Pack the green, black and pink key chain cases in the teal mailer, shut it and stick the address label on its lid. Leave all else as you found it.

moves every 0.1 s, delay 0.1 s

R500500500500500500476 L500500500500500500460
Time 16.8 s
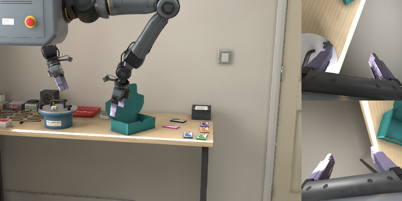C513 R461617707482594530529476593094e519492666 L385602765537592490505487401094e288530760

R502502506500502502500 L494501497500500499460
R506507515500505504500 L485503493500499498460
R511513527499509508500 L472507487501498496500
R517517540499512511500 L460511481501498494460
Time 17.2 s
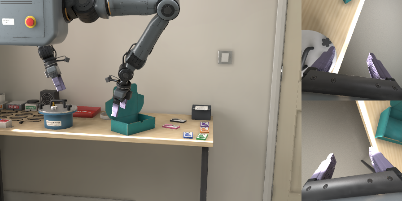C513 R463619712480593531535477591079e519494665 L380603763539592490505487401076e284531758

R519517549498514512500 L451513476501498493463
R517515554497515512500 L449514476502498493500
R516512556497515510500 L449515476503499494500
R514509558497515508500 L449516476503499495500
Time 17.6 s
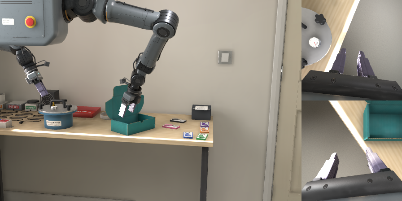C513 R471626734470589533557489581070e517512658 L359609753548587494507489401032e258531741

R512507558497514506500 L449518477503499495500
R510508557496512504500 L449520478504499496500
R508508549497510502500 L450521479504500497500
R506505537498508500500 L452522480505500497500
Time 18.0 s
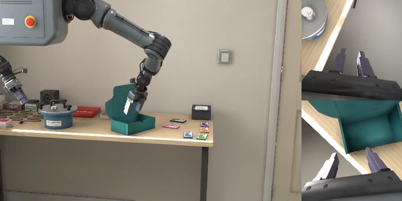C513 R476630760469588535573499568070e509536666 L336617742554584500508494400032e239523720

R505504521 L460519484504500498500
R503502509499502500500 L471514488503501499500
R502500502500501500500 L484508494
L494504497
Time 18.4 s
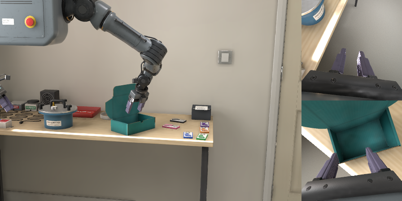C513 R478631768471589535577501564070e505543675 L320624736556583504507500400032e232515709

hold
hold
hold
B500498501
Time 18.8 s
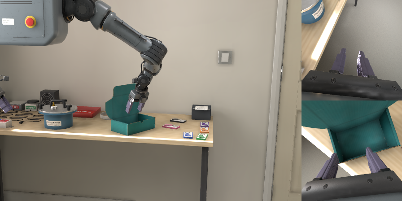C513 R478631768471589535577500564070e505542674 L320625736556583504507500400032e232515708

B501492504
B503483508
B505474512
B506467516
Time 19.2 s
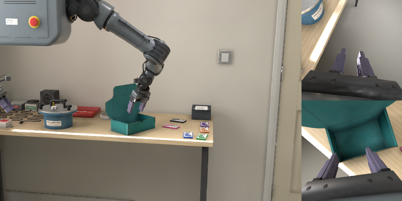C513 R481631770470589535576500565070e508542676 L323625735556583505509500400032e235515707

B508460520
B509454523
R501499501 B510448526
B511443528
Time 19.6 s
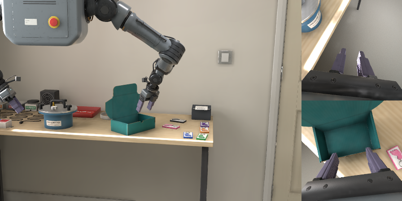C513 R493631778468589533572500570070e525542685 L338625733555583508515500401032e251515700

B512439530
B513436532
B513434533
B513433533
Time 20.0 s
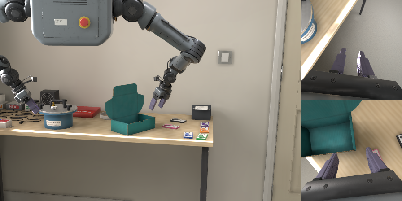C513 R510631791465589529564500576070e550542702 L360625732554583514524500403032e276515690

B514433533
B514434533
B513436532
B512439530
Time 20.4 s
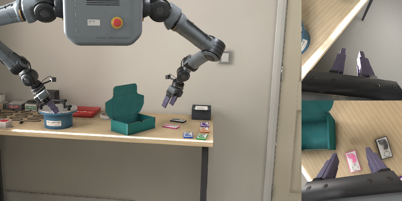C513 R527631808462589526556500583070e576542722 L384625733553583519534500406032e304515683

B511444528
B510448526
B509453523
B507460520
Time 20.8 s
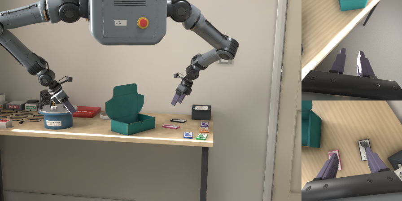C513 R540631822460589522549500587070e597542742 L404625735551583524542500409032e329515678

B506467517
R498501499 B505474513
B503482509
B502491505
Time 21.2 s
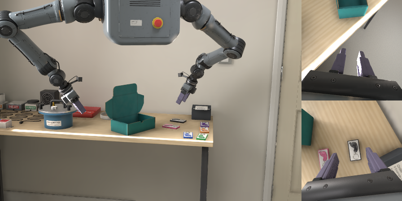C513 R546631831459589520545500589070e608543755 L415625738550583526547500411032e345515677

hold
hold
hold
hold
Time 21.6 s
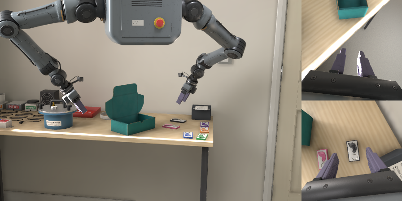C513 R546631831459589520544500590070e609543757 L415625738549583526547500412032e347515677

hold
hold
R500498500 L500498500
R500492500e500492500 L500492500e500492500
R500484500e500483500 L500484500e500484500
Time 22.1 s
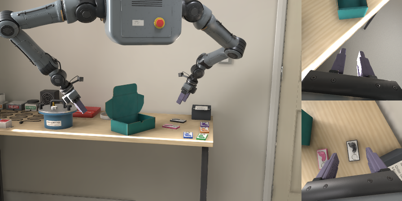C513 R546631831459589520544500590070e610542757 L416624738549583526547500412032e347514677

R500478501e500478500 L500478501e500478500
R500475500e501477500 L500475500e500476499
R500475500e502477500 L500475499e500476499
R501479500e501479500 L500479500e500479500
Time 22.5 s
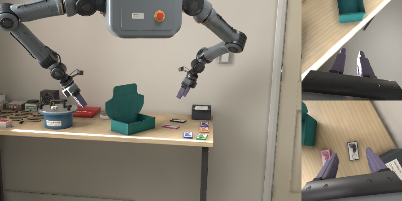C513 R546621832459589520544500590070e610533757 L416615738549583526547500412032e347505676

R500485500e498483500 L500485501e501484502
Re497490500 Le501491502
hold
hold
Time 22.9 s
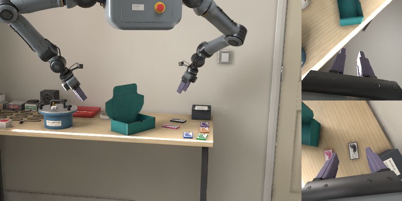C513 R546615832459589520544500590070e609526757 L415608738549583526547500412032e347498677

R500499500
L500499500
R500501500
R500507500
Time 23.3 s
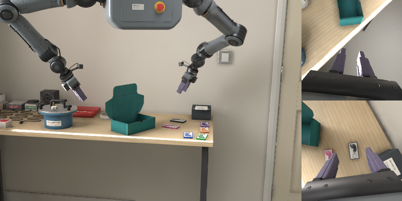C513 R546615832459589520544500590070e609526757 L415609738549583526547500412032e347498677

R500514500
R499525500500501500500
R499534500
R499539499
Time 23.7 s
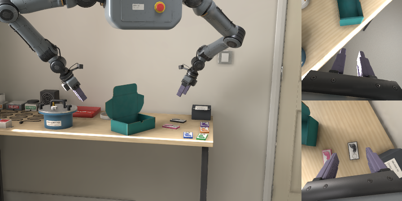C513 R546621832459589520545500590070e607529757 L416608738549583526547500412032e347498677

R500539500500501500500
R500539500
R499539499
R499537500501501500500
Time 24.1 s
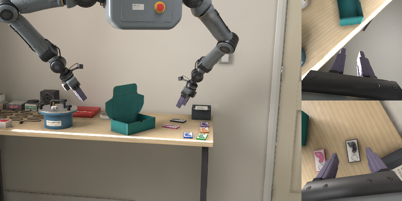C513 R546639831459589520545501589070e599537759 L415608738549583526547500412032e347498677

R500534500
R500528499500501499500
R500522500
R500515501e489503508
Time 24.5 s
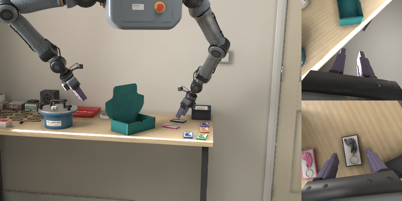C513 R546654831459589521546500589070e588543762 L415608738549583526547500412032e347498677

R500509500e494500507
hold
hold
hold
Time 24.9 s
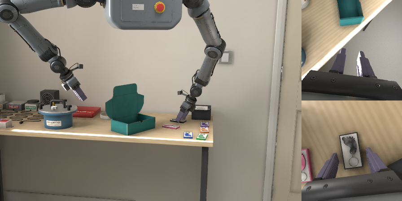C513 R546659831460589521547500589070e585544764 L415608738549583526547500412032e347498677

R500500500500500500474
hold
hold
R500500500
hold
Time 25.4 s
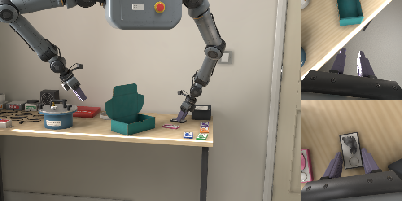C513 R546659831460589521547500589049e585544764 L415608738549583526547500412032e347498677

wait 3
R500495499
R499489498499502499500
R494483492498506494500
R487479484497510489500
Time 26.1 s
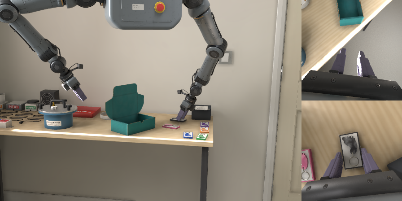C513 R546656831461589521548500588049e588543763 L415608738549583526547500412032e347498677

R481478476496514485500
R477478471495517482500
R474476470495517483500
R473475471496515485500
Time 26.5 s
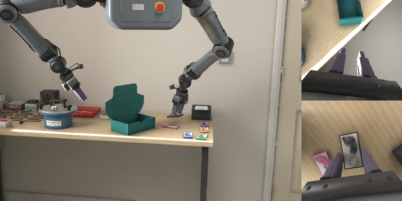C513 R538647821486597521564493577049e594542757 L416608738549583526547500412032e347498677

R472478471497512488500
R469482469498510491500e472522489
R467485467499508494500
R466489466500505496500
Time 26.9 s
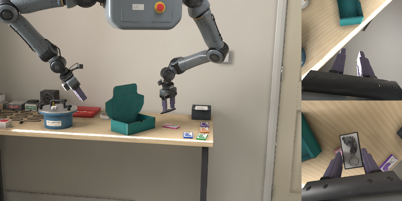C513 R526637808507598518576483563049e585549754 L416608738549583526547500412032e347498677

R465491467501503499500
R464494467502501502500
R462497469503498505500
R459499472504496508500
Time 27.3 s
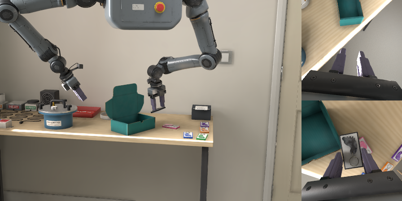C513 R510632793510598519579480559049e576556747 L415608738549583526547500412032e347498677

R455502476505495512500
R453505479505493515500e504486530
R453509483505490517500e499486531
R454511486506489518500e493488528
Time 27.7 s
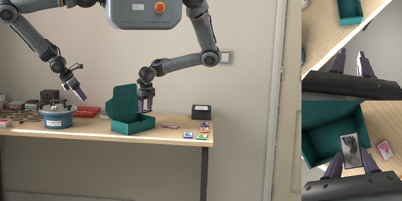C513 R491633781493596526577488563049e577552756 L415608738549583526547500412032e347498677

R465509492505490515500
R476506495504493511500
R488503498502496507500
R496501500
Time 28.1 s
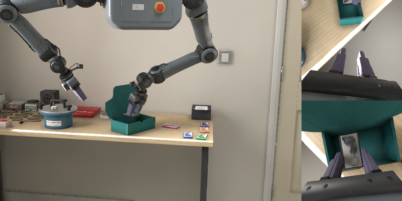C513 R475637777469590530568499573049e574549765 L415608738549583526547500412032e347498677

hold
hold
R500506501
R500514501
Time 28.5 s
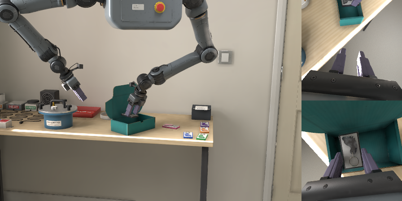C513 R474637776466589530567501574049e574549765 L415608738549583526547500412032e347498677

R499523500
R498529500
R498529502
R498525502
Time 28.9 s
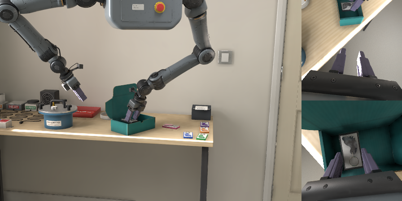C513 R473647777466589530567501574049e569551764 L415608738549583526547500412032e347498677

R498519501
R499515501
R499510501
R499506501501500500511
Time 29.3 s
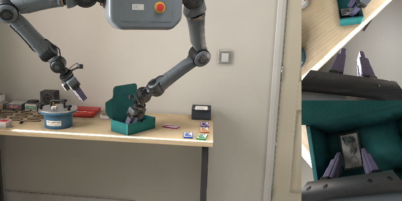C513 R473656777466589530567501574049e564553762 L415608738549583526547500412032e347498677

R500503501
R500501500
hold
hold
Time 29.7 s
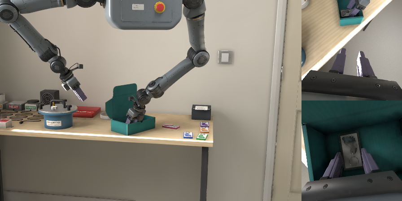C513 R472658778466589531567500574053e563554762 L415608738549583526547500412032e347498677

hold
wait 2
R501494500
R501485500
R503473498
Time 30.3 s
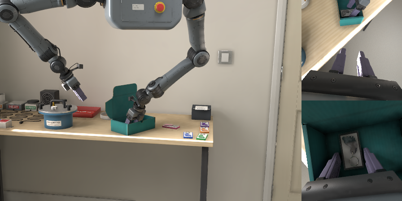C513 R472657778466589531567500574060e563553762 L415608738549583526547500412032e347498677

R508464496499500499510
R517462499496499496500
R527465506492497493500
R539474515490494491500
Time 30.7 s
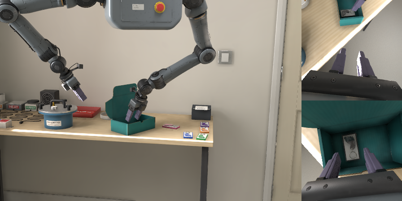C513 R477643777468590528567500574062e573549765 L415608738549583526547500412032e347498677

R550484521489493490500
R555493523491493492500
R557500523494493496500
R557507521498493500500
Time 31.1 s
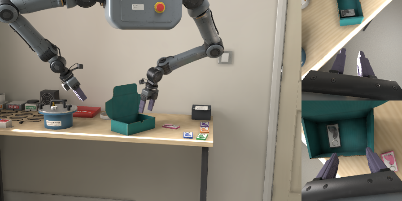C513 R496634785478597513559503580070e585541768 L415608738549583526547500412032e347498677

R555511520502494504500
R553513517506494508500
R550513515509495511500
R539510511509496510500
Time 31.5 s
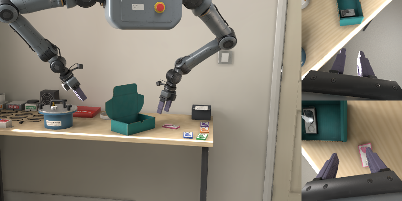C513 R521639794472595513551504586070e601530765 L415608738549583526547500412032e347498677

R525507507508497508500
R512504504505499505500
hold
hold
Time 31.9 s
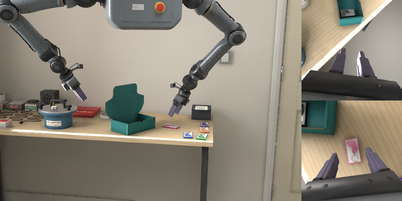C513 R533642797460589521547500588070e609525760 L416608738549583526547500412032e347498677

hold
hold
hold
R500507499
R500515499
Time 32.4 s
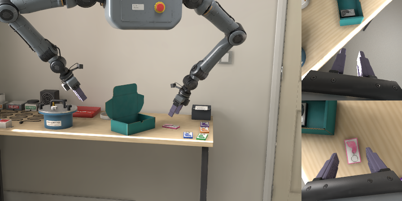C513 R533642798460589522547500588070e609525760 L416608738549583526547500412032e347498677

R499524499
R499529500
R500527500
R501522499
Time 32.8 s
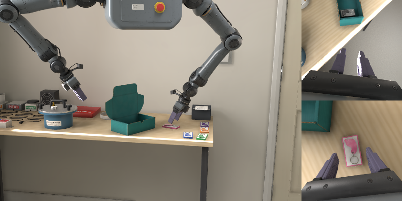C513 R533653797459589521547500588070e604531759 L415608738549583526547500412032e347498677

R501515500
R500509500
R500504500
hold
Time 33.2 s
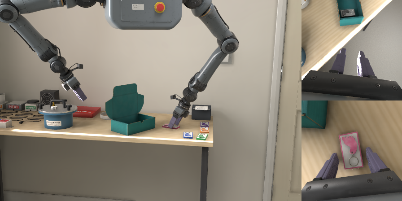C513 R533659797460589521547500588070e600536759 L415608738549583526547500412032e347498677

hold
R500500500500500500474
hold
hold
hold
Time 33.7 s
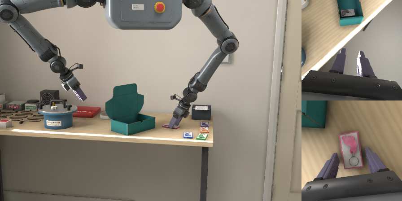C513 R534659797460589521547500588061e600536759 L415608738549583526547500412032e347498677

hold
hold
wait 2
R499493500
R497486500500501500500
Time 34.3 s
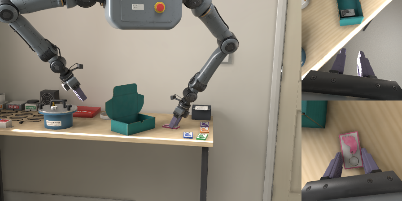C513 R533659797460589521547500588049e600536759 L415608738549583526547500412032e347498677

R492477502498503499500
R483470503497506499500
R473467503497508499500
R465469500496509498500
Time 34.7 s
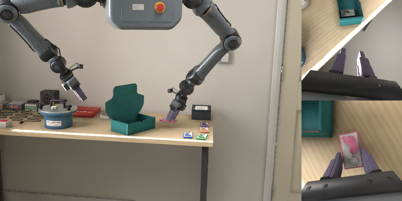C513 R528648798462590522553502585049e603532760 L416608738549583526547500412032e347498677

R460475497497509498500
R456480494499508499500
R455489489500506500500
R454496487501505501500
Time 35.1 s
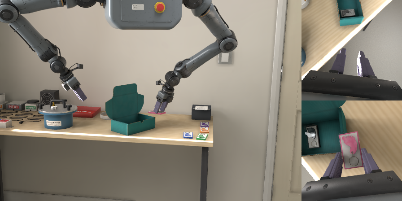C513 R510637796467592523563503577049e599534763 L415608738549583526547500412032e347498677

R453500487503504501500
R455503488504503501500
R465503491504502501500
R477501494503501501500
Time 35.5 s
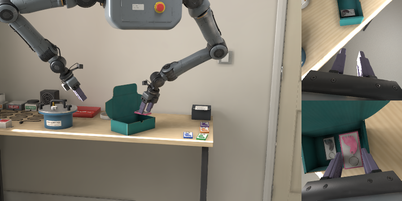C513 R490638790467590529568501574049e587543762 L415608738549583526547500412032e347498677

R490500498502500501500
R497499500
hold
hold
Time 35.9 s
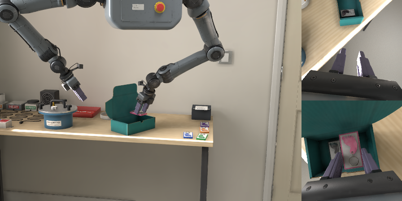C513 R486638789466589531568500573049e583546762 L416608738549583526547500412032e347498677

R500509500
R500519501
R499529501
R499535502
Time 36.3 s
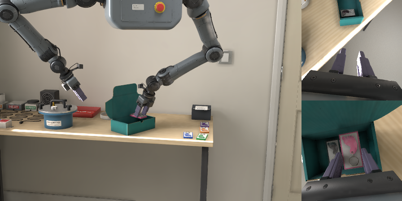C513 R486643790466589531568500573049e581547762 L415608738549583526547500412032e347498677

R498532502
R498525501
R499516501
R499510501500500500511
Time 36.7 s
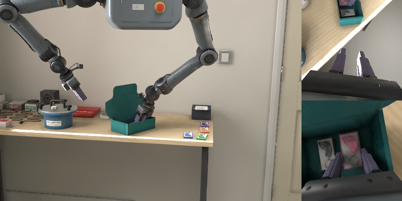C513 R485657790466589531568500574049e574551760 L415608738549583526547500412032e347498677

hold
hold
hold
R500500500
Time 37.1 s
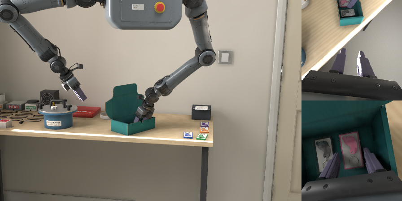C513 R484658791466589531568500574060e572552760 L415608738549583526547500412032e347498677

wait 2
R500494500
R501486499e509498499
R503476498
R507467494499501500503
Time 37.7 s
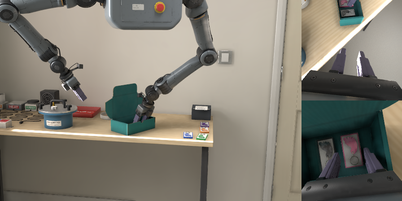C513 R485654790466589531568500573060e574551760 L415608738549583526547500412032e347498677

R514463489496505498500
R523466482493511496500
R532473473488520494500
R539479467485527491500
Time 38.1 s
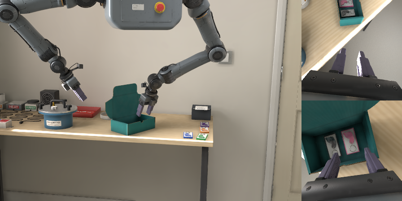C513 R492638784474592528577503564063e585547759 L415608738549583526547500412032e347498677

R541482464487529490500e512509460
R541483463489529489500e505515445
R540484459492529489500e497518433
R537485456495529489500e493514425
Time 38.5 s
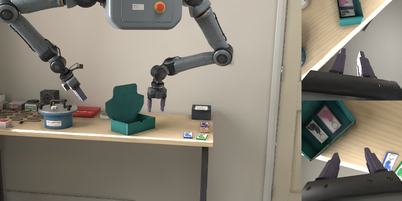C513 R510630768497599516597499526063e591550742 L416608738549583526547500412032e347498677

R534491451498529490500e502502443
R530496448501528491500
R526501451505525492500
R523505451507523494500
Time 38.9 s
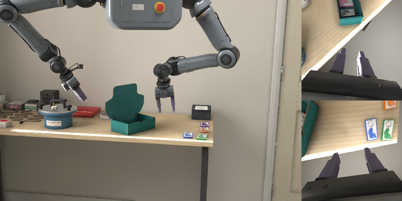C513 R524626747516598513598486483063e594550720 L416608738549583526547500412032e347498677

R523510457508520496500e506492540
R522514461509518497500e492500536
R520517465510517498500e483506532
R519522468512515500500e474510532
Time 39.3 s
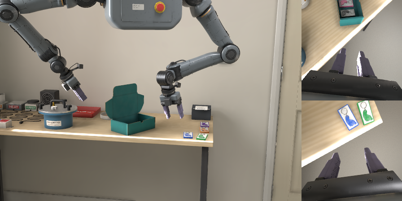C513 R534630728527594520587485453063e597547738 L416608738549583526547500412032e347498677

R520525471513514501500
R517523478512512502500
R512519484509509502500
R506512492505505501500
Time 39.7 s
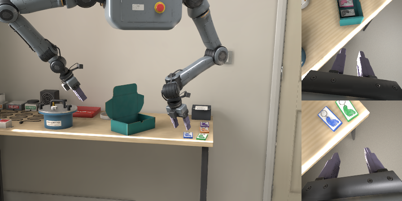C513 R542640717529590532576498435063e585551750 L415608738549583526547500412032e347498677

R502504497
hold
hold
hold
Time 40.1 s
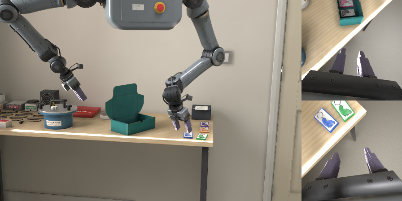C513 R543642716530589534574500433063e581552751 L415608738549583526547500412032e347498677

hold
B500499502
B498493512
B496484526
B495474541
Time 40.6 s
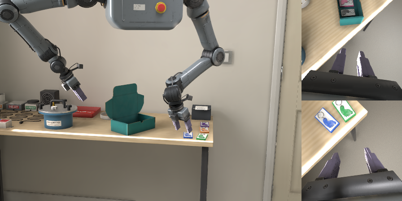C513 R544642717529589534576500435063e582552752 L416608736549583527549500413032e348498675

B494466553
B492460562
B492457567
B492456570
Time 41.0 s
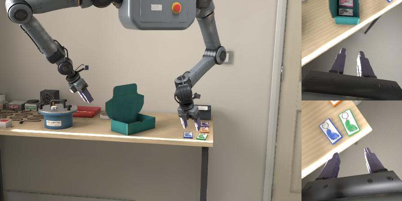C513 R556642728523589539586500449063e586552768 L427608725543583535563500423032e367498655

B493458567
B493462561
B494468552
B495475540
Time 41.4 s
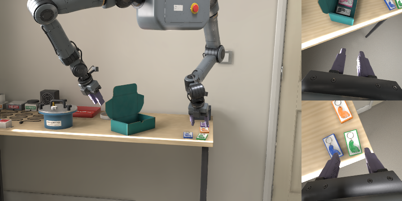C513 R567642743515589543594500467063e588552788 L441608714535583543577500437032e398498633

B497484526
B499493511
hold
hold
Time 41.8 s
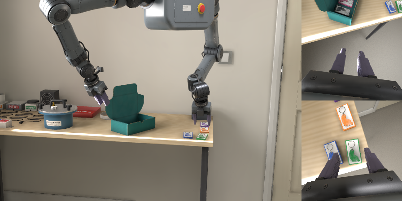C513 R570642749512589543596500473063e588552798 L446608711532583546582500442032e412498626

hold
hold
hold
R500507499
R501515499
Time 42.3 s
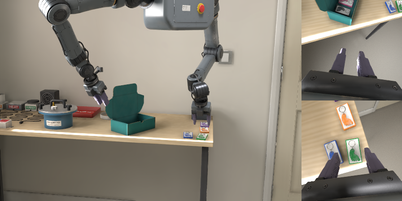C513 R569642749512589543596500473063e588552797 L445608711533583545581500442032e411498626

R500524498
R500529498
R500527498
R500521499
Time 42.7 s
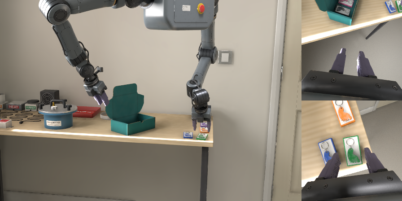C513 R570652748512589544596500473063e579555795 L445608711533583545581500442032e411498626

R500514500
R500509500
hold
R500501500
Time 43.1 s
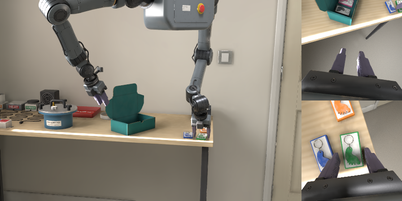C513 R570659748512589544596500473063e573557793 L445608711533583545581500442032e411498626

R500500500500501500481
hold
hold
hold
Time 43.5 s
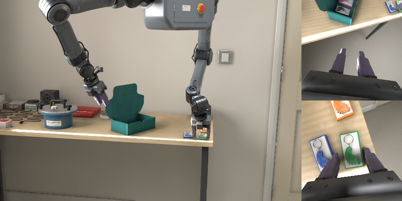C513 R570659748512589543596500472063e573557792 L445608711533583545581500442032e411498626

hold
hold
hold
R500500500500500500495
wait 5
R499494500500499500500
R497487502499498499500
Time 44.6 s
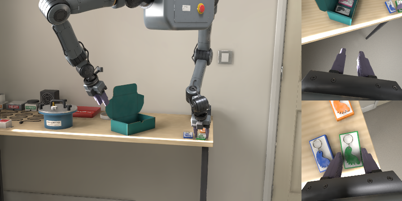C513 R570659748512589543596500472049e573557792 L445608711533583545581500442032e411498626

R488479506498495498500
R476474511497492497500
R465476516496489497500
R458480520496486497500
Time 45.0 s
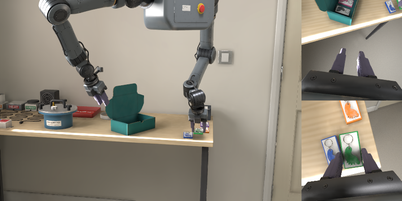C513 R564650750512590541598497480049e579554797 L445608711533583546581500442032e411498626

R452484521496484497500
R451487520496484498500
R450489520497484499500
R449490521498483500500
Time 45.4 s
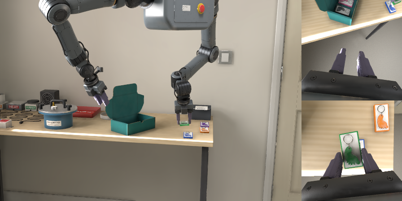C513 R544643759507593537600491503049e581552800 L445608711533583545581500442032e411498626

R449491520498483501500
R449492520498483502500e457485523
R448492520499482502500e451478526
R448492520500481503500e453473525
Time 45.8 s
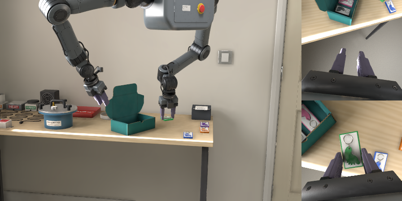C513 R521639768496594534595493530049e567549807 L445608711533583545581500442032e411498626

R449494518501482504500e456469523
R448497518501481505500e457467519
R447500517502481506500e457467514
R450502517503482506500
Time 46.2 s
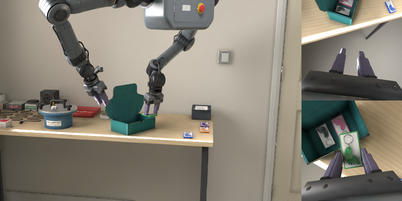C513 R498637776481593532583497556049e546536816 L445608711533583546581500442032e411498626

R462502512503486505500
R475502508502490504500
R488502503501495502500
R496500501
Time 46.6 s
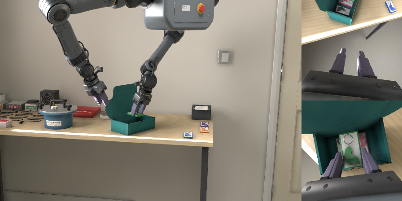C513 R480638782467589531569500573049e533526818 L445608711533583545581500442032e411498626

R500500500500500500500
hold
R500501500
R500507500
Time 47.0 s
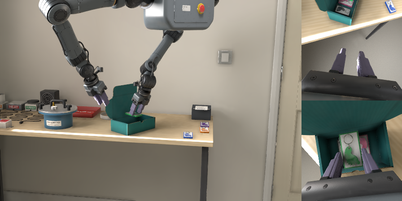C513 R479638782466589530568500574049e532526818 L445608711533583545581500442032e411498626

R501515501
R500522501e503512492
R499527501e509519490
R500525502e510518490
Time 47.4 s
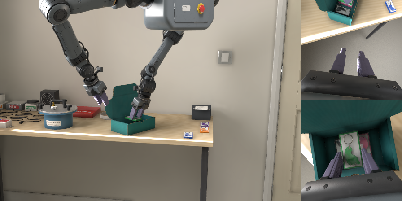C513 R479646783467589530568500574049e532529815 L445608711533583545581500442032e411498626

R499518503e505512492
R498512502
R498508501500499500511
hold
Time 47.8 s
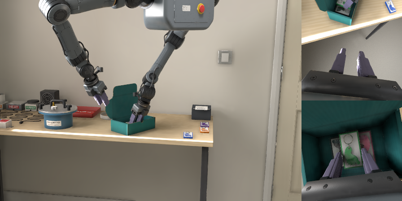C513 R479653784466589530568500574049e534535811 L445608711533583545581500442032e411498626

hold
hold
hold
hold
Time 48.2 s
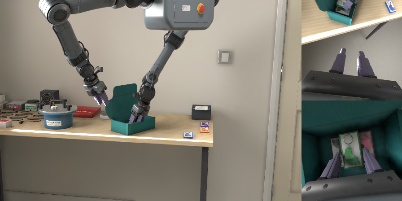C513 R478654784466589530567500574060e534535811 L445608711533583545581500442032e411498626

hold
hold
R501494500
R501486499
R504475497 L500501502501500499500
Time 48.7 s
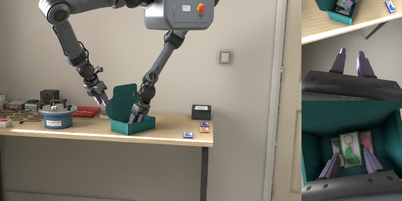C513 R479652784466589530567500574060e534535811 L445608711533583545581500442032e411498626

R507464496499498498472 L501502506502499497500
R510456497498493492500 L504506517506496492500
R510450502497488487500 L505510531511493487500
R511448511495482486500 L501513543514492484500
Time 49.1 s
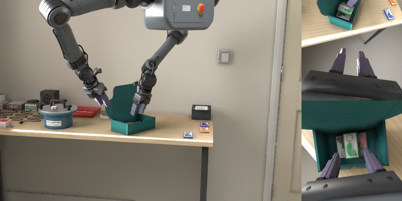C513 R482635782471592526561497579060e539529819 L446610717538576552584496445032e411501627

R512451521493477486500 L496513552514493483500
R514459531491472489500 L491510556511496488500
R515468538490468495500 L486505556507499495500
R515478541490465502500 L485498554501503501500
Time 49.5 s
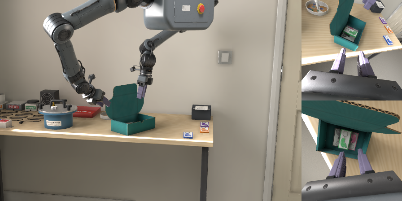C513 R487615793481598506527499596032e546512832 L444615739547556568586488451032e411517639

R513485542490463507500 L487492551495506507500
R509490540491462512500e543477509 L491488547490510514500
R505493538493463516500e531482505 L498488543487513518500
R499498533495464519500e517492502 L502491532488513517500
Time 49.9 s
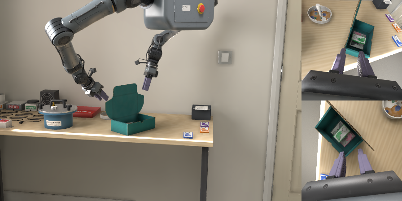C513 R492609810472594480471512595032e567498840 L439612762545569557581495441032e407521657

R493503528496466520500e503501500 L505495520490510513500
R491505519497473517500e494506499 L503499508494505508500
R492504512498481513500 L501500503498502503500
R495503504499490507500
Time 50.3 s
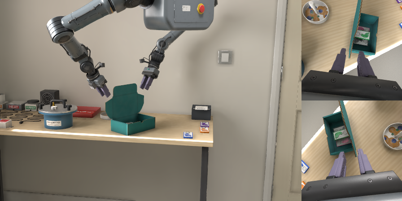C513 R490609822462583460430502571032e570497840 L440610770539582543574500432032e404520673

hold
hold
R498505499 L501505500
R497512499 L501512501500499500500
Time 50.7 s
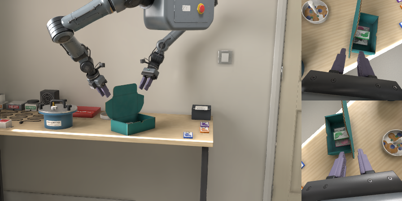C513 R489610822461582457426500567032e569498840 L440610770539582542573500432032e404520674

R496520498500501499500 L502520503
R496526497501501499477 L504526504500500500478
R497524496 L504525502
R499518497500502500500 L503518501500498500500
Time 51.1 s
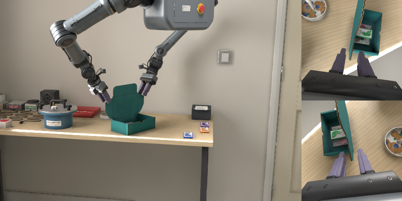C513 R487620821462582458426500568032e564504838 L442620771539582542574500432032e406524677

R501510497500508500500 L503509500500491500500
R503504496500515500500 L504503498500484501500
R505501493500524500500 L507501496499476501500
R504499491501532500500 L510500496500469500500
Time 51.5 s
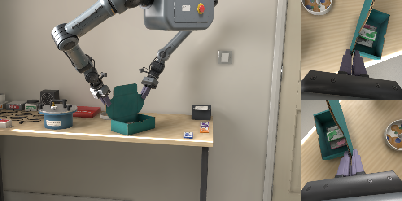C513 R487624820455582465439500579008e567508837 L443623771530582548584500447009e409527674

R505499490500535500500 L511500496500466500500e511513479
R503499490500535501500 L511500497500465500500e514516487
R500499490500535501500 L510499501501464500500
R499500488500535501500 L512500502501465500500
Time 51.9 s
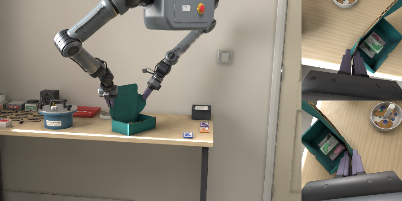C513 R490623816444583493487500599009e581512835 L447623769502582556600500496010e414533666

R498500488500535501500 L512500504501465500500
R496500488500535500500e492521490 L511500505500465500500
R494500489500535500500 L511500506500465500500
R493500489500534501500 L509500508500465500500
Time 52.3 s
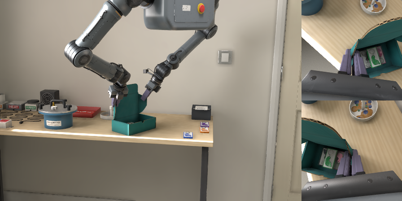C513 R489623811448583523540500592009e582521830 L452623770473583550588500548010e424544668

R493500490500532501500 L509500508500467501500
R493500492501528500500 L507500508500471501500
R495500496 L503499505501486501500
R499500499500496500500 L499500501501504501500
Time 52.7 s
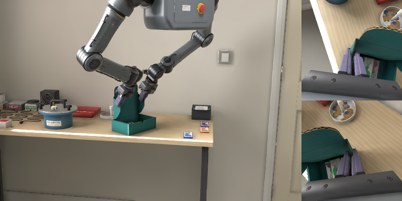C513 R487623807463582543576500565009e576532823 L456623773454582533558500581009e433551683

R502501504500479500500 L495500497500521500500
R505500508500467500500 L493500495500533500500
R505500510500462500500 L490500493500538500500
R506498511500462500500 L490498494500538500500
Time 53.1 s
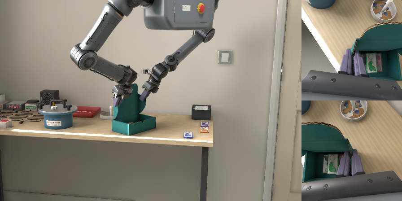C513 R488623810450582528548499588008e578525828 L453623771468582547583500556009e429548675

R508493509499468500500 L491492491501533500500
R511487508499473500538 L493487489501527499537
R511485508499476500500 L492485488500524499500
R509486511499476500500 L490486491500525499500
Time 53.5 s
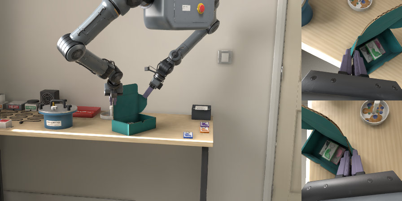C513 R492619814443582502503500600008e585513833 L449619766493582557599500512009e418538662

R501494515498471501500 L484493497501530499500
R494502520498466502500 L480501504502534498500
R490505521497463505500 L477505507505536497500
R491506520496464506500 L478506507507536497500
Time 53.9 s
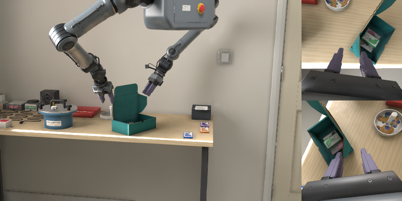C513 R492618821447580473457501590046e583507836 L442617766522580556594499466046e410527661

R494504515497473506500 L483505505506528497500
R496502511497482505500 L489502505505519498500
R499502505498491502500 L496502502502510499500
R499501501500497500500
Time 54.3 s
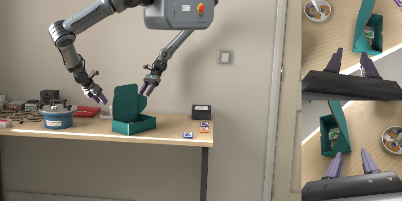C513 R490619828454574451427500568046e568508837 L436619768545574550574500433046e407524670

hold
R500500499
R500501499
R499505497 L503505501
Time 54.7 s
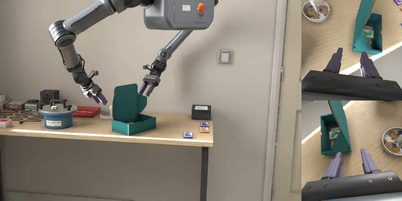C513 R490619828455575451426500567046e567508837 L436619768545575549574500433046e407524672

R499510494 L507510501
R499515489 L513516502500499500500
R498518485500499500500 L516518503
R498514481 L520514504
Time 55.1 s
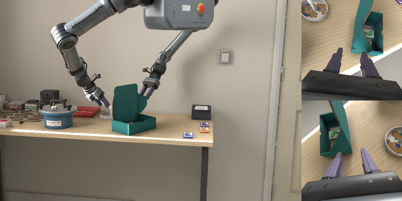C513 R489625824455575451426500567046e565511836 L440625769545574549574500433046e408527673

R496507481 L519507505500499500500
R494503480 L520502509
R491501481 L519501511
R487500484 L516500515
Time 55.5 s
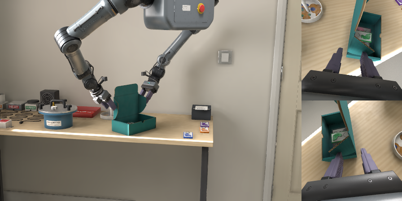C513 R487628815456575450425500567046e564514834 L448628772545574550575499434046e411531676

R484499487 L512500517
R486499491 L506499515
R490500496 L502500511
R495500499
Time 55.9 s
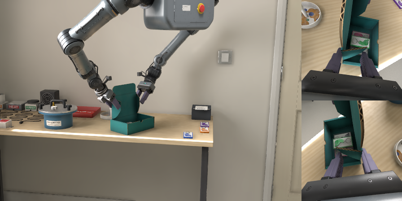C513 R481628811456575450426500567047e561515833 L452628778544575550575500434046e413533681

R497500497
R497500497500500501460 L504500503501501500460
R497500497500499501460 L503500503501501500460
R498500497499499500460 L504500502500501499460
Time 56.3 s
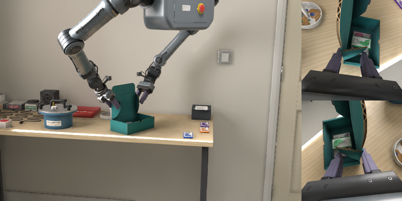C513 R481628811455575451426500567047e560515833 L452628778544575550575500434046e413533682

hold
L504500502500500500460
R498500496500499501463 L504500502500500500470
hold
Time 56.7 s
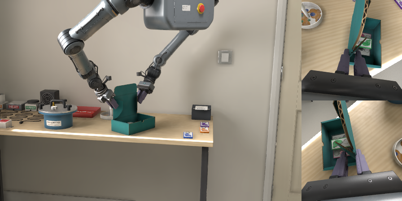C513 R481628812455575451426500567017e560515833 L452628778544575550575500434010e414533682

hold
hold
R498500496500500500500
R497500497
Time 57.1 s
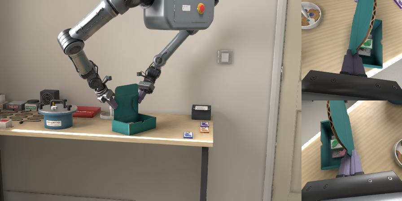C513 R481628811456575450425500566005e560515833 L452628778544575550574500433004e413533682

hold
hold
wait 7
R497500497500501500510
R497500497500501500507
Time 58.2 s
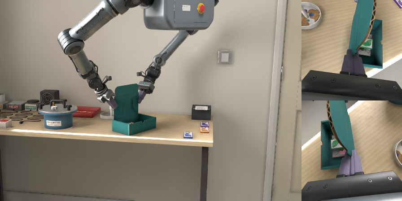C513 R481628811456575450425500566005e560515833 L452628778545575549574500433004e413533682

hold
hold
hold
hold
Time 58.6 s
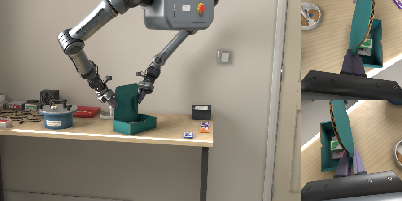C513 R480628811456575450425500566013e559515833 L453628779545574550574500433004e414533682

R500501499500501500524
hold
hold
hold
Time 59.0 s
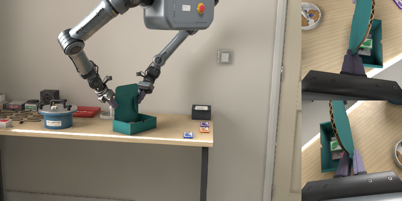C513 R480628811456575450425500567012e560515833 L453628779545574550574500433004e414533682

hold
hold
R500500500 L500500500500500500500
hold
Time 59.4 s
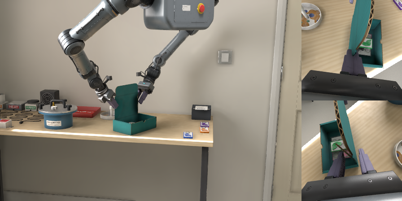C513 R480628810456575450425500567037e560516833 L453628779545574550575500434004e414533682

R501500500
R502500499
R503500498
R505500498
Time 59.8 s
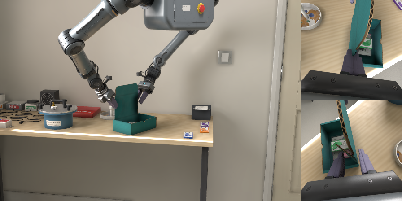C513 R481628810456575450426500567037e560515833 L453628779545574550575500434004e414533682

R507500501
R509500506
R512499512500500500497
R514498517
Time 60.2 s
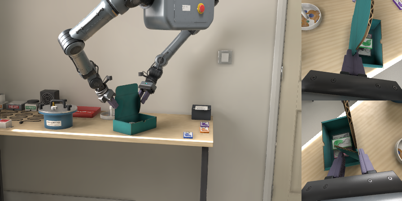C513 R484628811456575450426500567037e562515834 L453628779545574550575500433004e414533682

R513496517
R510496513
R506497508
hold
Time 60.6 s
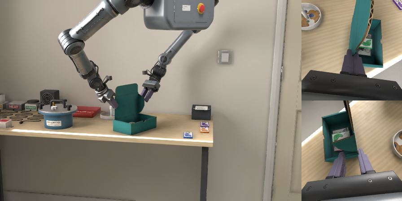C513 R490626818456575450426500567034e566513835 L453628779545574550575500433004e414533682

hold
hold
R500500500500500500503
R500498500
R500491501501499499500e500490504
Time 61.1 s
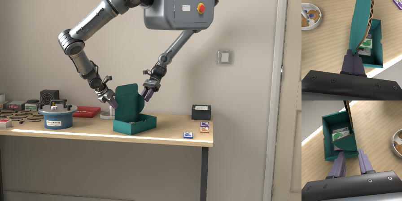C513 R490626818456575450426500567034e566512835 L453628779545574550575500433004e414533682

R500483503503499498500e501481507
R499471504505499497500e504473510
R498464502507498496500e510469509
R493465498511499499500e511474507
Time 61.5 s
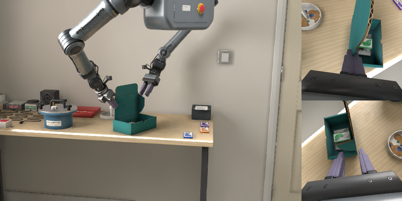C513 R490616819459579454424499566037e567505838 L453628779545574550575500434004e414533682

R488471492513500502500e508479505
R483477487515500503500
R479482483515500504500
R475487475511501503500
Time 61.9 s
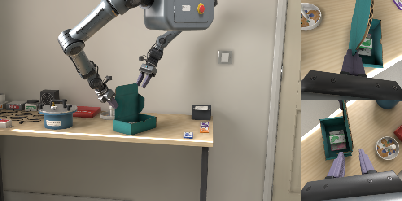C513 R484604815457586472425483563037e571495840 L453628779545574550575500434004e414533682

R470493467506501502500
R466498460 L499500499
R466500457
R471501458
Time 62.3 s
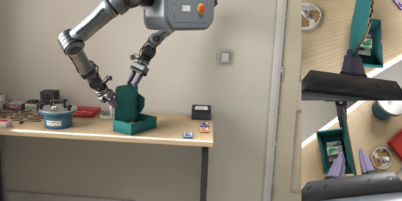C513 R470601800454586479426476562037e560496840 L453628779545574550575500434004e414533682

R479501461 L500500500
R493503469
R506505476e494505497
R514509482
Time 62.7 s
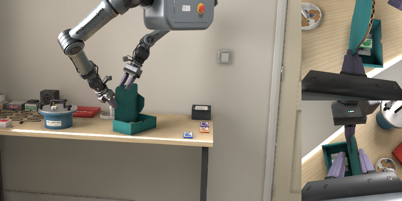C513 R464602784454586479426476562037e548501836 L453628779545574550575500434004e414533682

R516514484
R515520488
R513524490
R510522494
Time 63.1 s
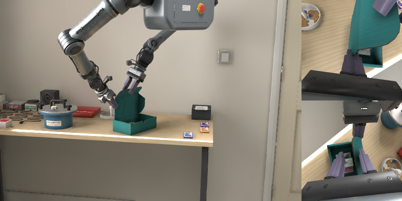C513 R469608779453586480426475562037e549505835 L453628778545574550574500433004e414533682

R506517497 L499499502499499500510
R503510499 L499499502499499500508
hold
hold
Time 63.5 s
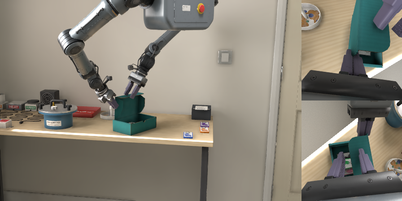C513 R470613777454586479426475562037e549509834 L453628778545574550574500433013e414533682

L499500501500499500538
R502502500
R503501499 L500500499
R504501498 L502500499
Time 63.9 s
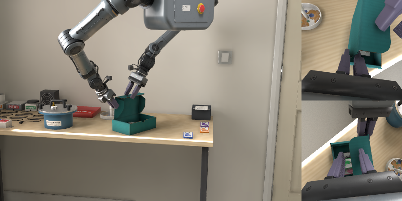C513 R471613777454586479426475562037e549509834 L453628779544574550575500434022e414533682

R505500497 L506500497500499500500
R505500497 L508500495500498500500
R504501498 L506500494500498500500
L501500492500498500500
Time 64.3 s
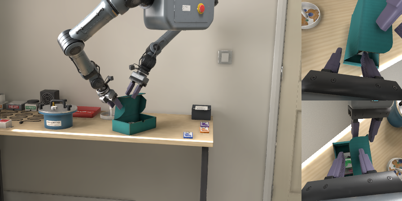C513 R472612776454586479426476562037e550509834 L455628777543574551576500435050e414534680

L495500489
L489499485
L486496484
L487496486
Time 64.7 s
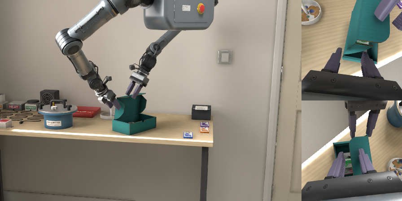C513 R473612776454586479426476562037e550509834 L452627772543574552577500436050e413533675

L490497490
L495498495
hold
hold
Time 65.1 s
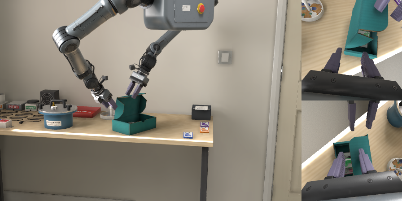C513 R473612776454586479426476562037e550509834 L448626768543574552577500436050e411530671

hold
R504502498 L494503506499500501500
R507504494500501499500 L486506513497501502500
R511506490 L479510521495501504500
R515509486500501500500 L477514528494501505500
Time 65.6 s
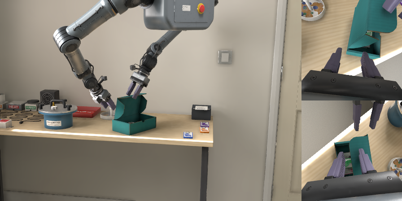C513 R474612774454587480426476563037e551510834 L445627771542576550577500436050e411530675

R517512486500501500500 L489519533493499505500
R517513486 L503522536494497505500
R516515487 L514524535495497505500
R516517488 L519523531495497504500
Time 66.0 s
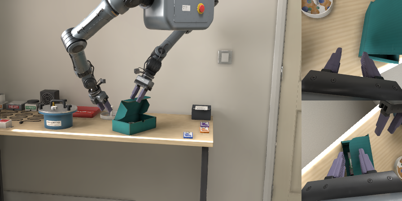C513 R480617768454587480427476564037e553514833 L440635785536583543578499437050e416533694

R513518489 L523520524497497503500
R511520490 L524517518499498502500
R508521493 L522515511
R504519497 L518511508
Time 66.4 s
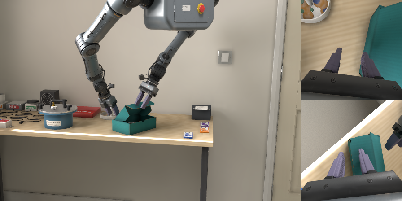C513 R486625763454587480427476564037e554520830 L450644796530586540580500440050e428537709

R499517502 L512507505
R494515505 L507504502
R491514507 L506503499
R492514507
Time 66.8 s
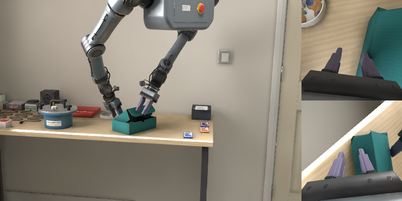C513 R487632763454587480427476564036e554524827 L454647799530587540580501440049e433539713

R494516505
R496518503e492507493
R498517502
R498516502
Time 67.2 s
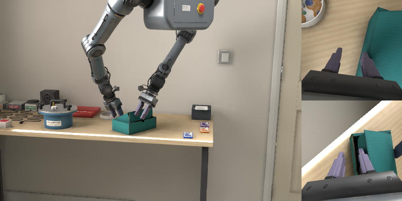C513 R485640764455587479426476564036e551528825 L455648799530587540580501440049e433539713

R498513502
R497508503
R496504504
R496501504
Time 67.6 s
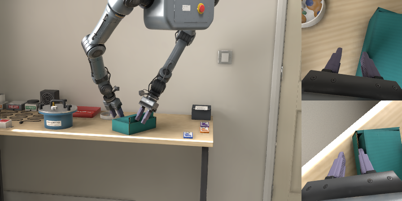C513 R486645763454587479427476564035e551531822 L455648799529587540580501440049e433539713

hold
hold
R496499504501502500500 L503502500
L502502502499501499500
R497499503500502501500 L499501505
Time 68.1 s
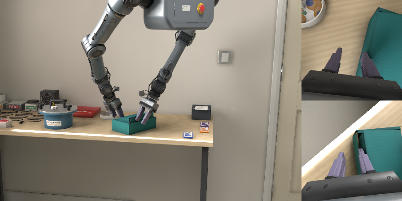C513 R487645763454587480427476564036e551531822 L454648799530587540580501440049e434539714

R498498503 L497497507500502500500
L495488503
L495480496
L502478482
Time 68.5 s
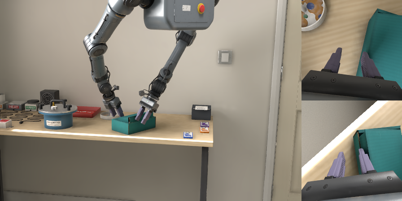C513 R486645764453586481429476566037e551531822 L454646802531587539579500438050e434537716

L512479472
L521486467e481503462
L526493468
R501500499 L526500473
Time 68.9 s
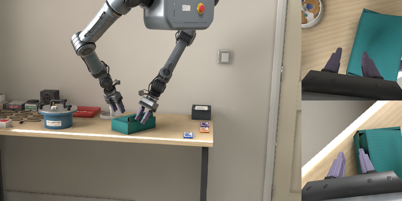C513 R486645764453586481429476566037e551531822 L458637791530587539579500438050e423537701

R502499498 L520505480
R506495494499501500500 L512509489
R511494492497503501493 L506512495
R515500493491508504500 L503513498
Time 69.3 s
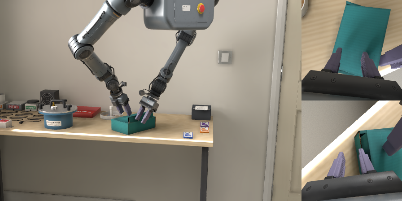C513 R487644763453586481429476566037e552531822 L467638782531587539579500438050e422539694

R518507496484514507500 L503513499
R519510500477519510500e550521488 L502510499
R518510505473521513500e553523481 L501506500
R522503508472519516500
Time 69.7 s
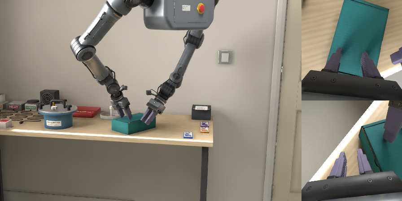C513 R494645761441576473446488583030e567536820 L467643781531587539579500438050e424541695

R523492508473517519500
R528481506474516520500
R530473502474514520500
R528467501474514520500
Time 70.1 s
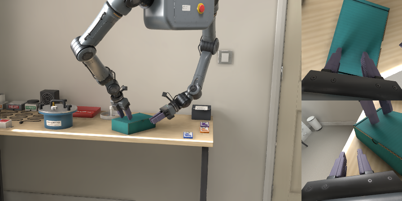C513 R504643764416543467470515594030e586544810 L467644781531587539579500438050e425541695

R525464500474515520500
R520466503475518517500
R513471509476521514500
R506478518476524511500
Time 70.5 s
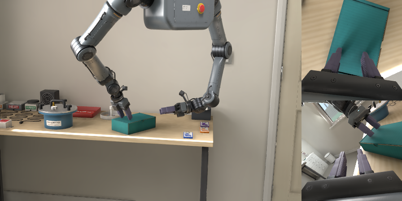C513 R516628765403507478484544588030e601549795 L467644781531587539579500438050e425541695

R503486525477527508500
R503493532478528506500
R505499536479528505500e507507459
R508504540480529504500e507505459
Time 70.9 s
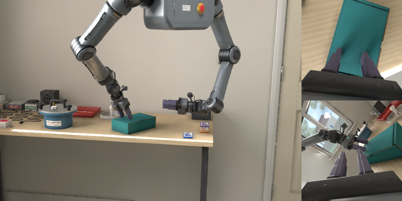C513 R518621775402493517507571570030e607554776 L467644781531587539579500438050e425541695

R513507541480530504500e503504463
R519510542480530504500e498503469
R524512542481529505500
R529514541482529505500
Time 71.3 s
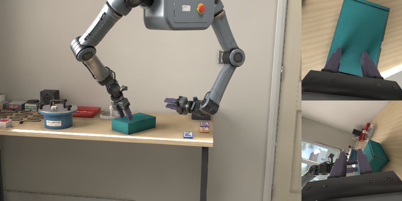C513 R524624793419499558526589538030e609555760 L467644781531587539579500438050e425541695

R534516539482530505500
R540518536482531506500
R545519533483531506500
R550518529484531507500
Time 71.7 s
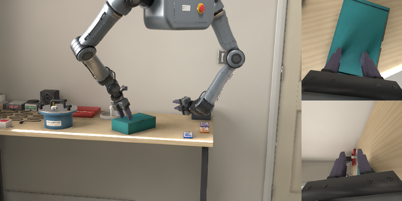C513 R539630810451513586526596501030e607556752 L467644781531587539579500438050e425541695

R554517525485530507500
R557517521485530507500
R556516517487529507500
R545513512490524505500e501500498
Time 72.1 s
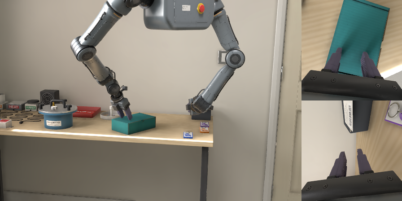C513 R563638822491531595509595470030e608555746 L467644781531587539579500438050e425541695

R530508507494516503500
R515504504497508502500
hold
R500500500500501500500
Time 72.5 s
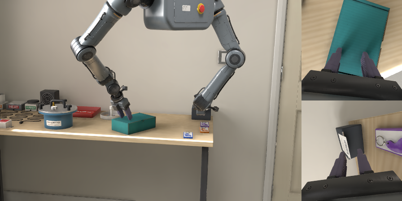C513 R577642825513540591495591460030e609555746 L467644781531587539579500438050e425541695

hold
R500500501 L500501500
R501500505 L500496499
R501500511 L500489499500499499460
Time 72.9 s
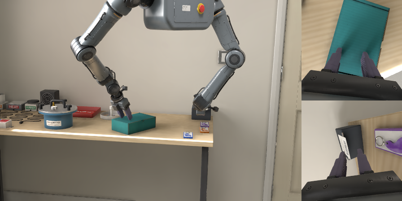C513 R577642825514540590494591460030e608555746 L467644781531587539579500438050e425541695

R502500517500499500500 L497478498501493499460
R502500521 L496471495501488500460
R503501519 L495469490502483499500
R502501516 L494468490503480498500
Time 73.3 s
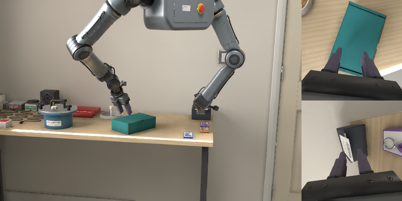C513 R578642832513540591494592460030e609555749 L467635780527586543584500446049e420539689

R501500511 L495475491502483499465
R501499507500500500470 L497484495502489499500
R501500504 L499492498502494499500
hold
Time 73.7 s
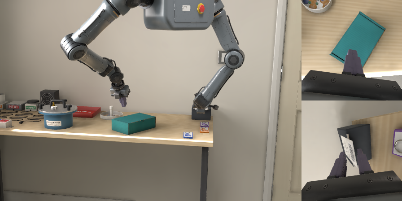C513 R579642838513540591495592460030e609555752 L465624776517584551595500468000e417538677

L499500501500500500500
hold
hold
hold
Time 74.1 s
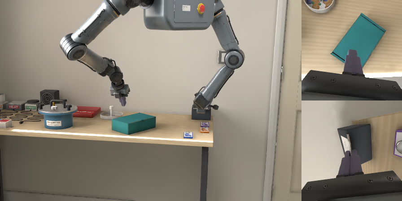C513 R579642838513540591494592460002e608556752 L464623776517584552595500470000e417538677

hold
hold
hold
R499500497
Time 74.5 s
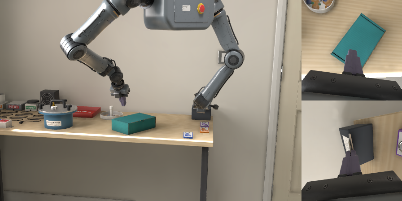C513 R579641838513539591495592462000e608556752 L464623776517584552595500470000e417538677

R499494494
R498483489
R497474484498499500500 L500500499
R495469483496496500500
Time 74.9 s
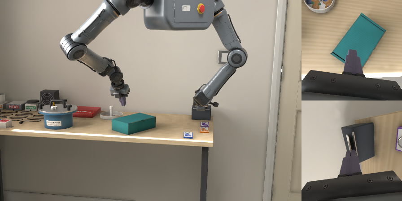C513 R578636835513540591495591460000e612554751 L464623776517584552595500470000e417538677

R490468482493492501500
R481474480489484501500
R471482479485477501500e543461527
R464490478484472501500
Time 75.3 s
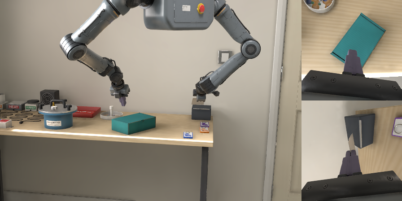C513 R572624826496553585502585447000e627542751 L464623776517584552595500470000e417538677

R459497477485470501500
R456502475488468502500
R456505476490466502500
R456506477492465502500
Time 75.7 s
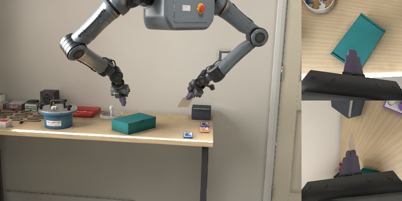C513 R554622816461568562529573438000e639528768 L464623776517584552595500470000e417538677

R455506478494464503500
R454505479496464504500
R454503483498463504500
R452501487499463505500
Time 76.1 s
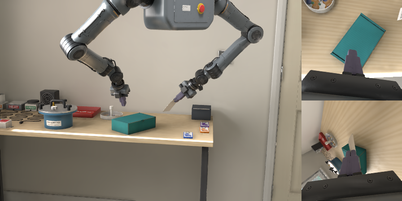C513 R534624805433569527556571456000e637524785 L464623776517584552595500470000e417538677

R452499491500463507500
R452497495501463508500
R452496499502463509500
R450499498502464511500
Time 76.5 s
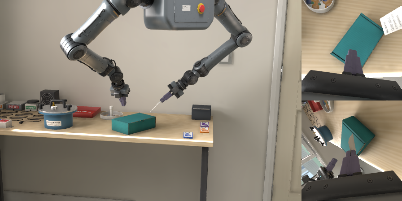C513 R513623801422562486563577492000e625530798 L464623776516584552595500470000e417538677

R450502496502465512500
R450506492501465513500
R453509490500468513500
R463508491499476511500
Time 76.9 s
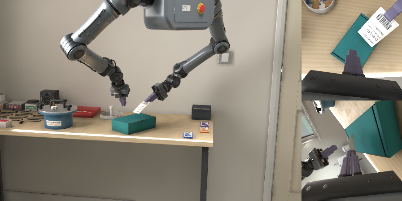C513 R492625798430548447542588523000e598540809 L464623776516584552595500470000e417538677

R476507494500484508500
R490504497500492504500
R497501499500497500500
hold
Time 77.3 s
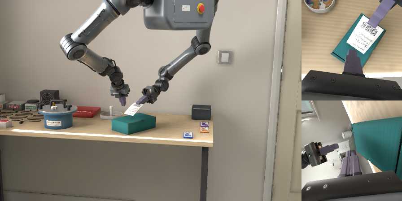C513 R483628795438540433527591530000e572542814 L464623776516584552595500470000e417538677

hold
R501505501 L503504503
R502511501 L507510506
R502518501500501500500 L511516510
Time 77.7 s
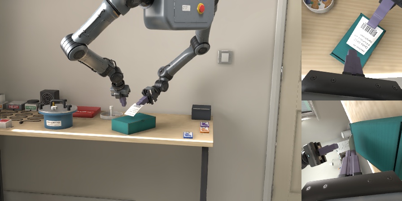C513 R483629796438541433528591530000e571542814 L465625777517584552595500470000e418538677

R501522501 L513521513
R501521501 L514523514500501500500
R501518501 L514524513
R501512500 L510522510
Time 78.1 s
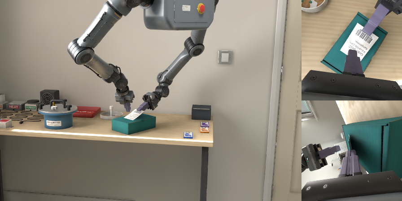C513 R484638796438541433528591529000e562545811 L471634783517584552595500469000e424543684

R500506500 L506520506
R500503500 L502517502
L500513500
L500508500
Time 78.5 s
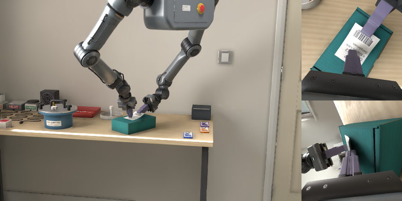C513 R484641796438541433528591530000e557545809 L473643785517584552595500469000e429547689

R500500500500500500510 L500505500
R500500500500500500508
hold
hold
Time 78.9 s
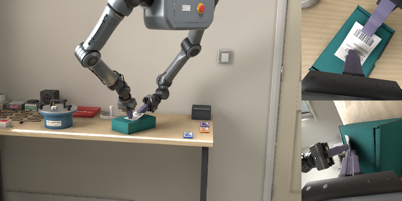C513 R484641796438541433528591530001e557545809 L473644785517584552595500469000e430547690

hold
hold
R501500501
R503498503
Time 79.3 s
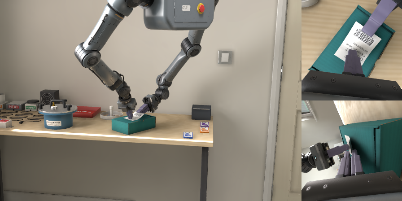C513 R484641796438541433528591530007e557545809 L473644785517584552595500469000e430547690

R506496505
R510494509
R512493512
R510493511
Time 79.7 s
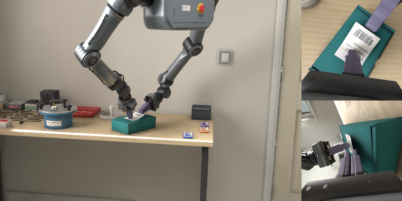C513 R487639799438541433528591530007e560544811 L473644785517584552595500469000e430547690

R508495508500500500540 L500502500
R509493505500500500540 L500497500
R512490504500500500540 L501492501
R515488503500500500540 L509491510
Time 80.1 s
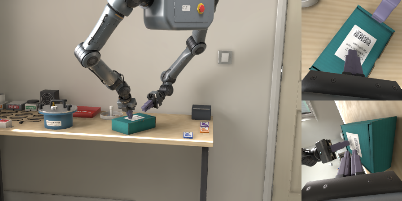C513 R491636802438541434528591530007e565542814 L473643785517584552595500469000e430547690

R515487503500500500540 L515496517
R516486504500500500527 L515502515
R516486504 L508508509
R515487503 L503509503
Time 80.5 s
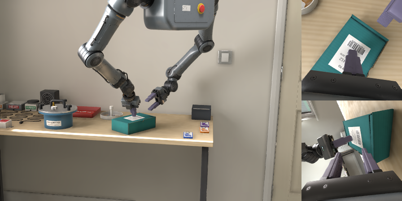C513 R498630804438542434529591530050e577540817 L478642791517584552595500469000e433548694

R516487503 L502504501
R516486503 L501496500
R515487503 L503491502
R510492502 L509492512
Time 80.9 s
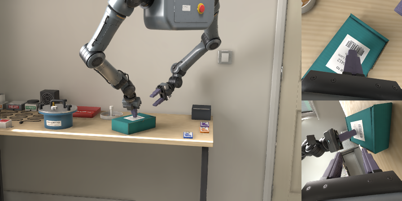C513 R505624805438542434529591530050e587536818 L480643791517584552595500469000e434549696

R504496502 L516497519
L514504515
L506510506
L501510500
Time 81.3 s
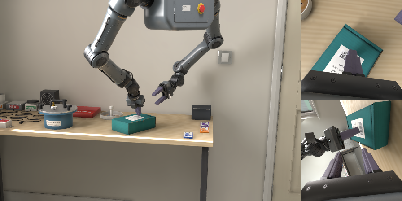C513 R507622806438541434528591530050e590534819 L485643798517584552595500469000e438549701

R500500499 L501505500
hold
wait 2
L500498499
L500492498500500500540
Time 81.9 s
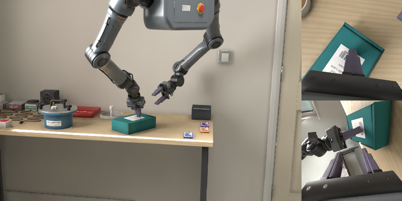C513 R507622806438541434528591530050e590534819 L485644797517584552595500469000e440549702

L497484493500500500540e490499488
L494479484500500500540
L491478472500500500540
L488479464500500500540
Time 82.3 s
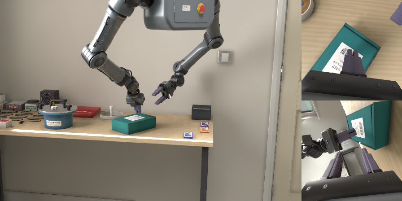C513 R507622806438541434528591530050e590534819 L484638794517584552595500469010e435549697

L487480459
L488480457
L487481458
L488482461
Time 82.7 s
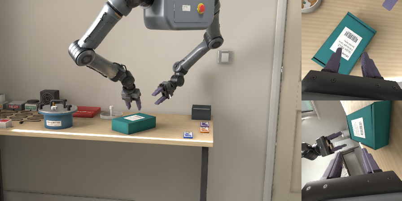C513 R507622806438541434528591530050e590534819 L478628776517584552595500469050e424544680

L491486470
L494491480
L497495491
hold
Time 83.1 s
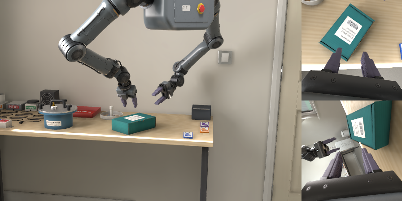C513 R507622806438541434528591530050e590534819 L474622763517584552595500469050e417538667

hold
L500501500
hold
hold
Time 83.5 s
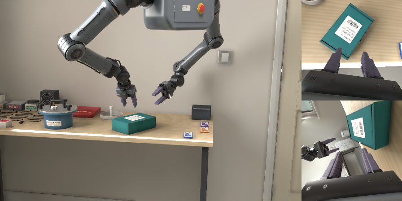C513 R507622806438541434528591530050e590534819 L474621762517584552595500469050e417537667

hold
hold
hold
hold
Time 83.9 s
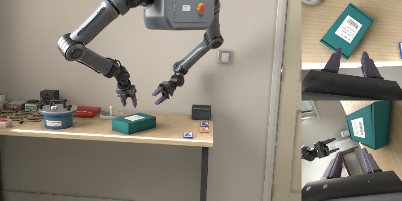C513 R507622806438541434528591530050e590534819 L474622762517584552595500469050e417537667

done
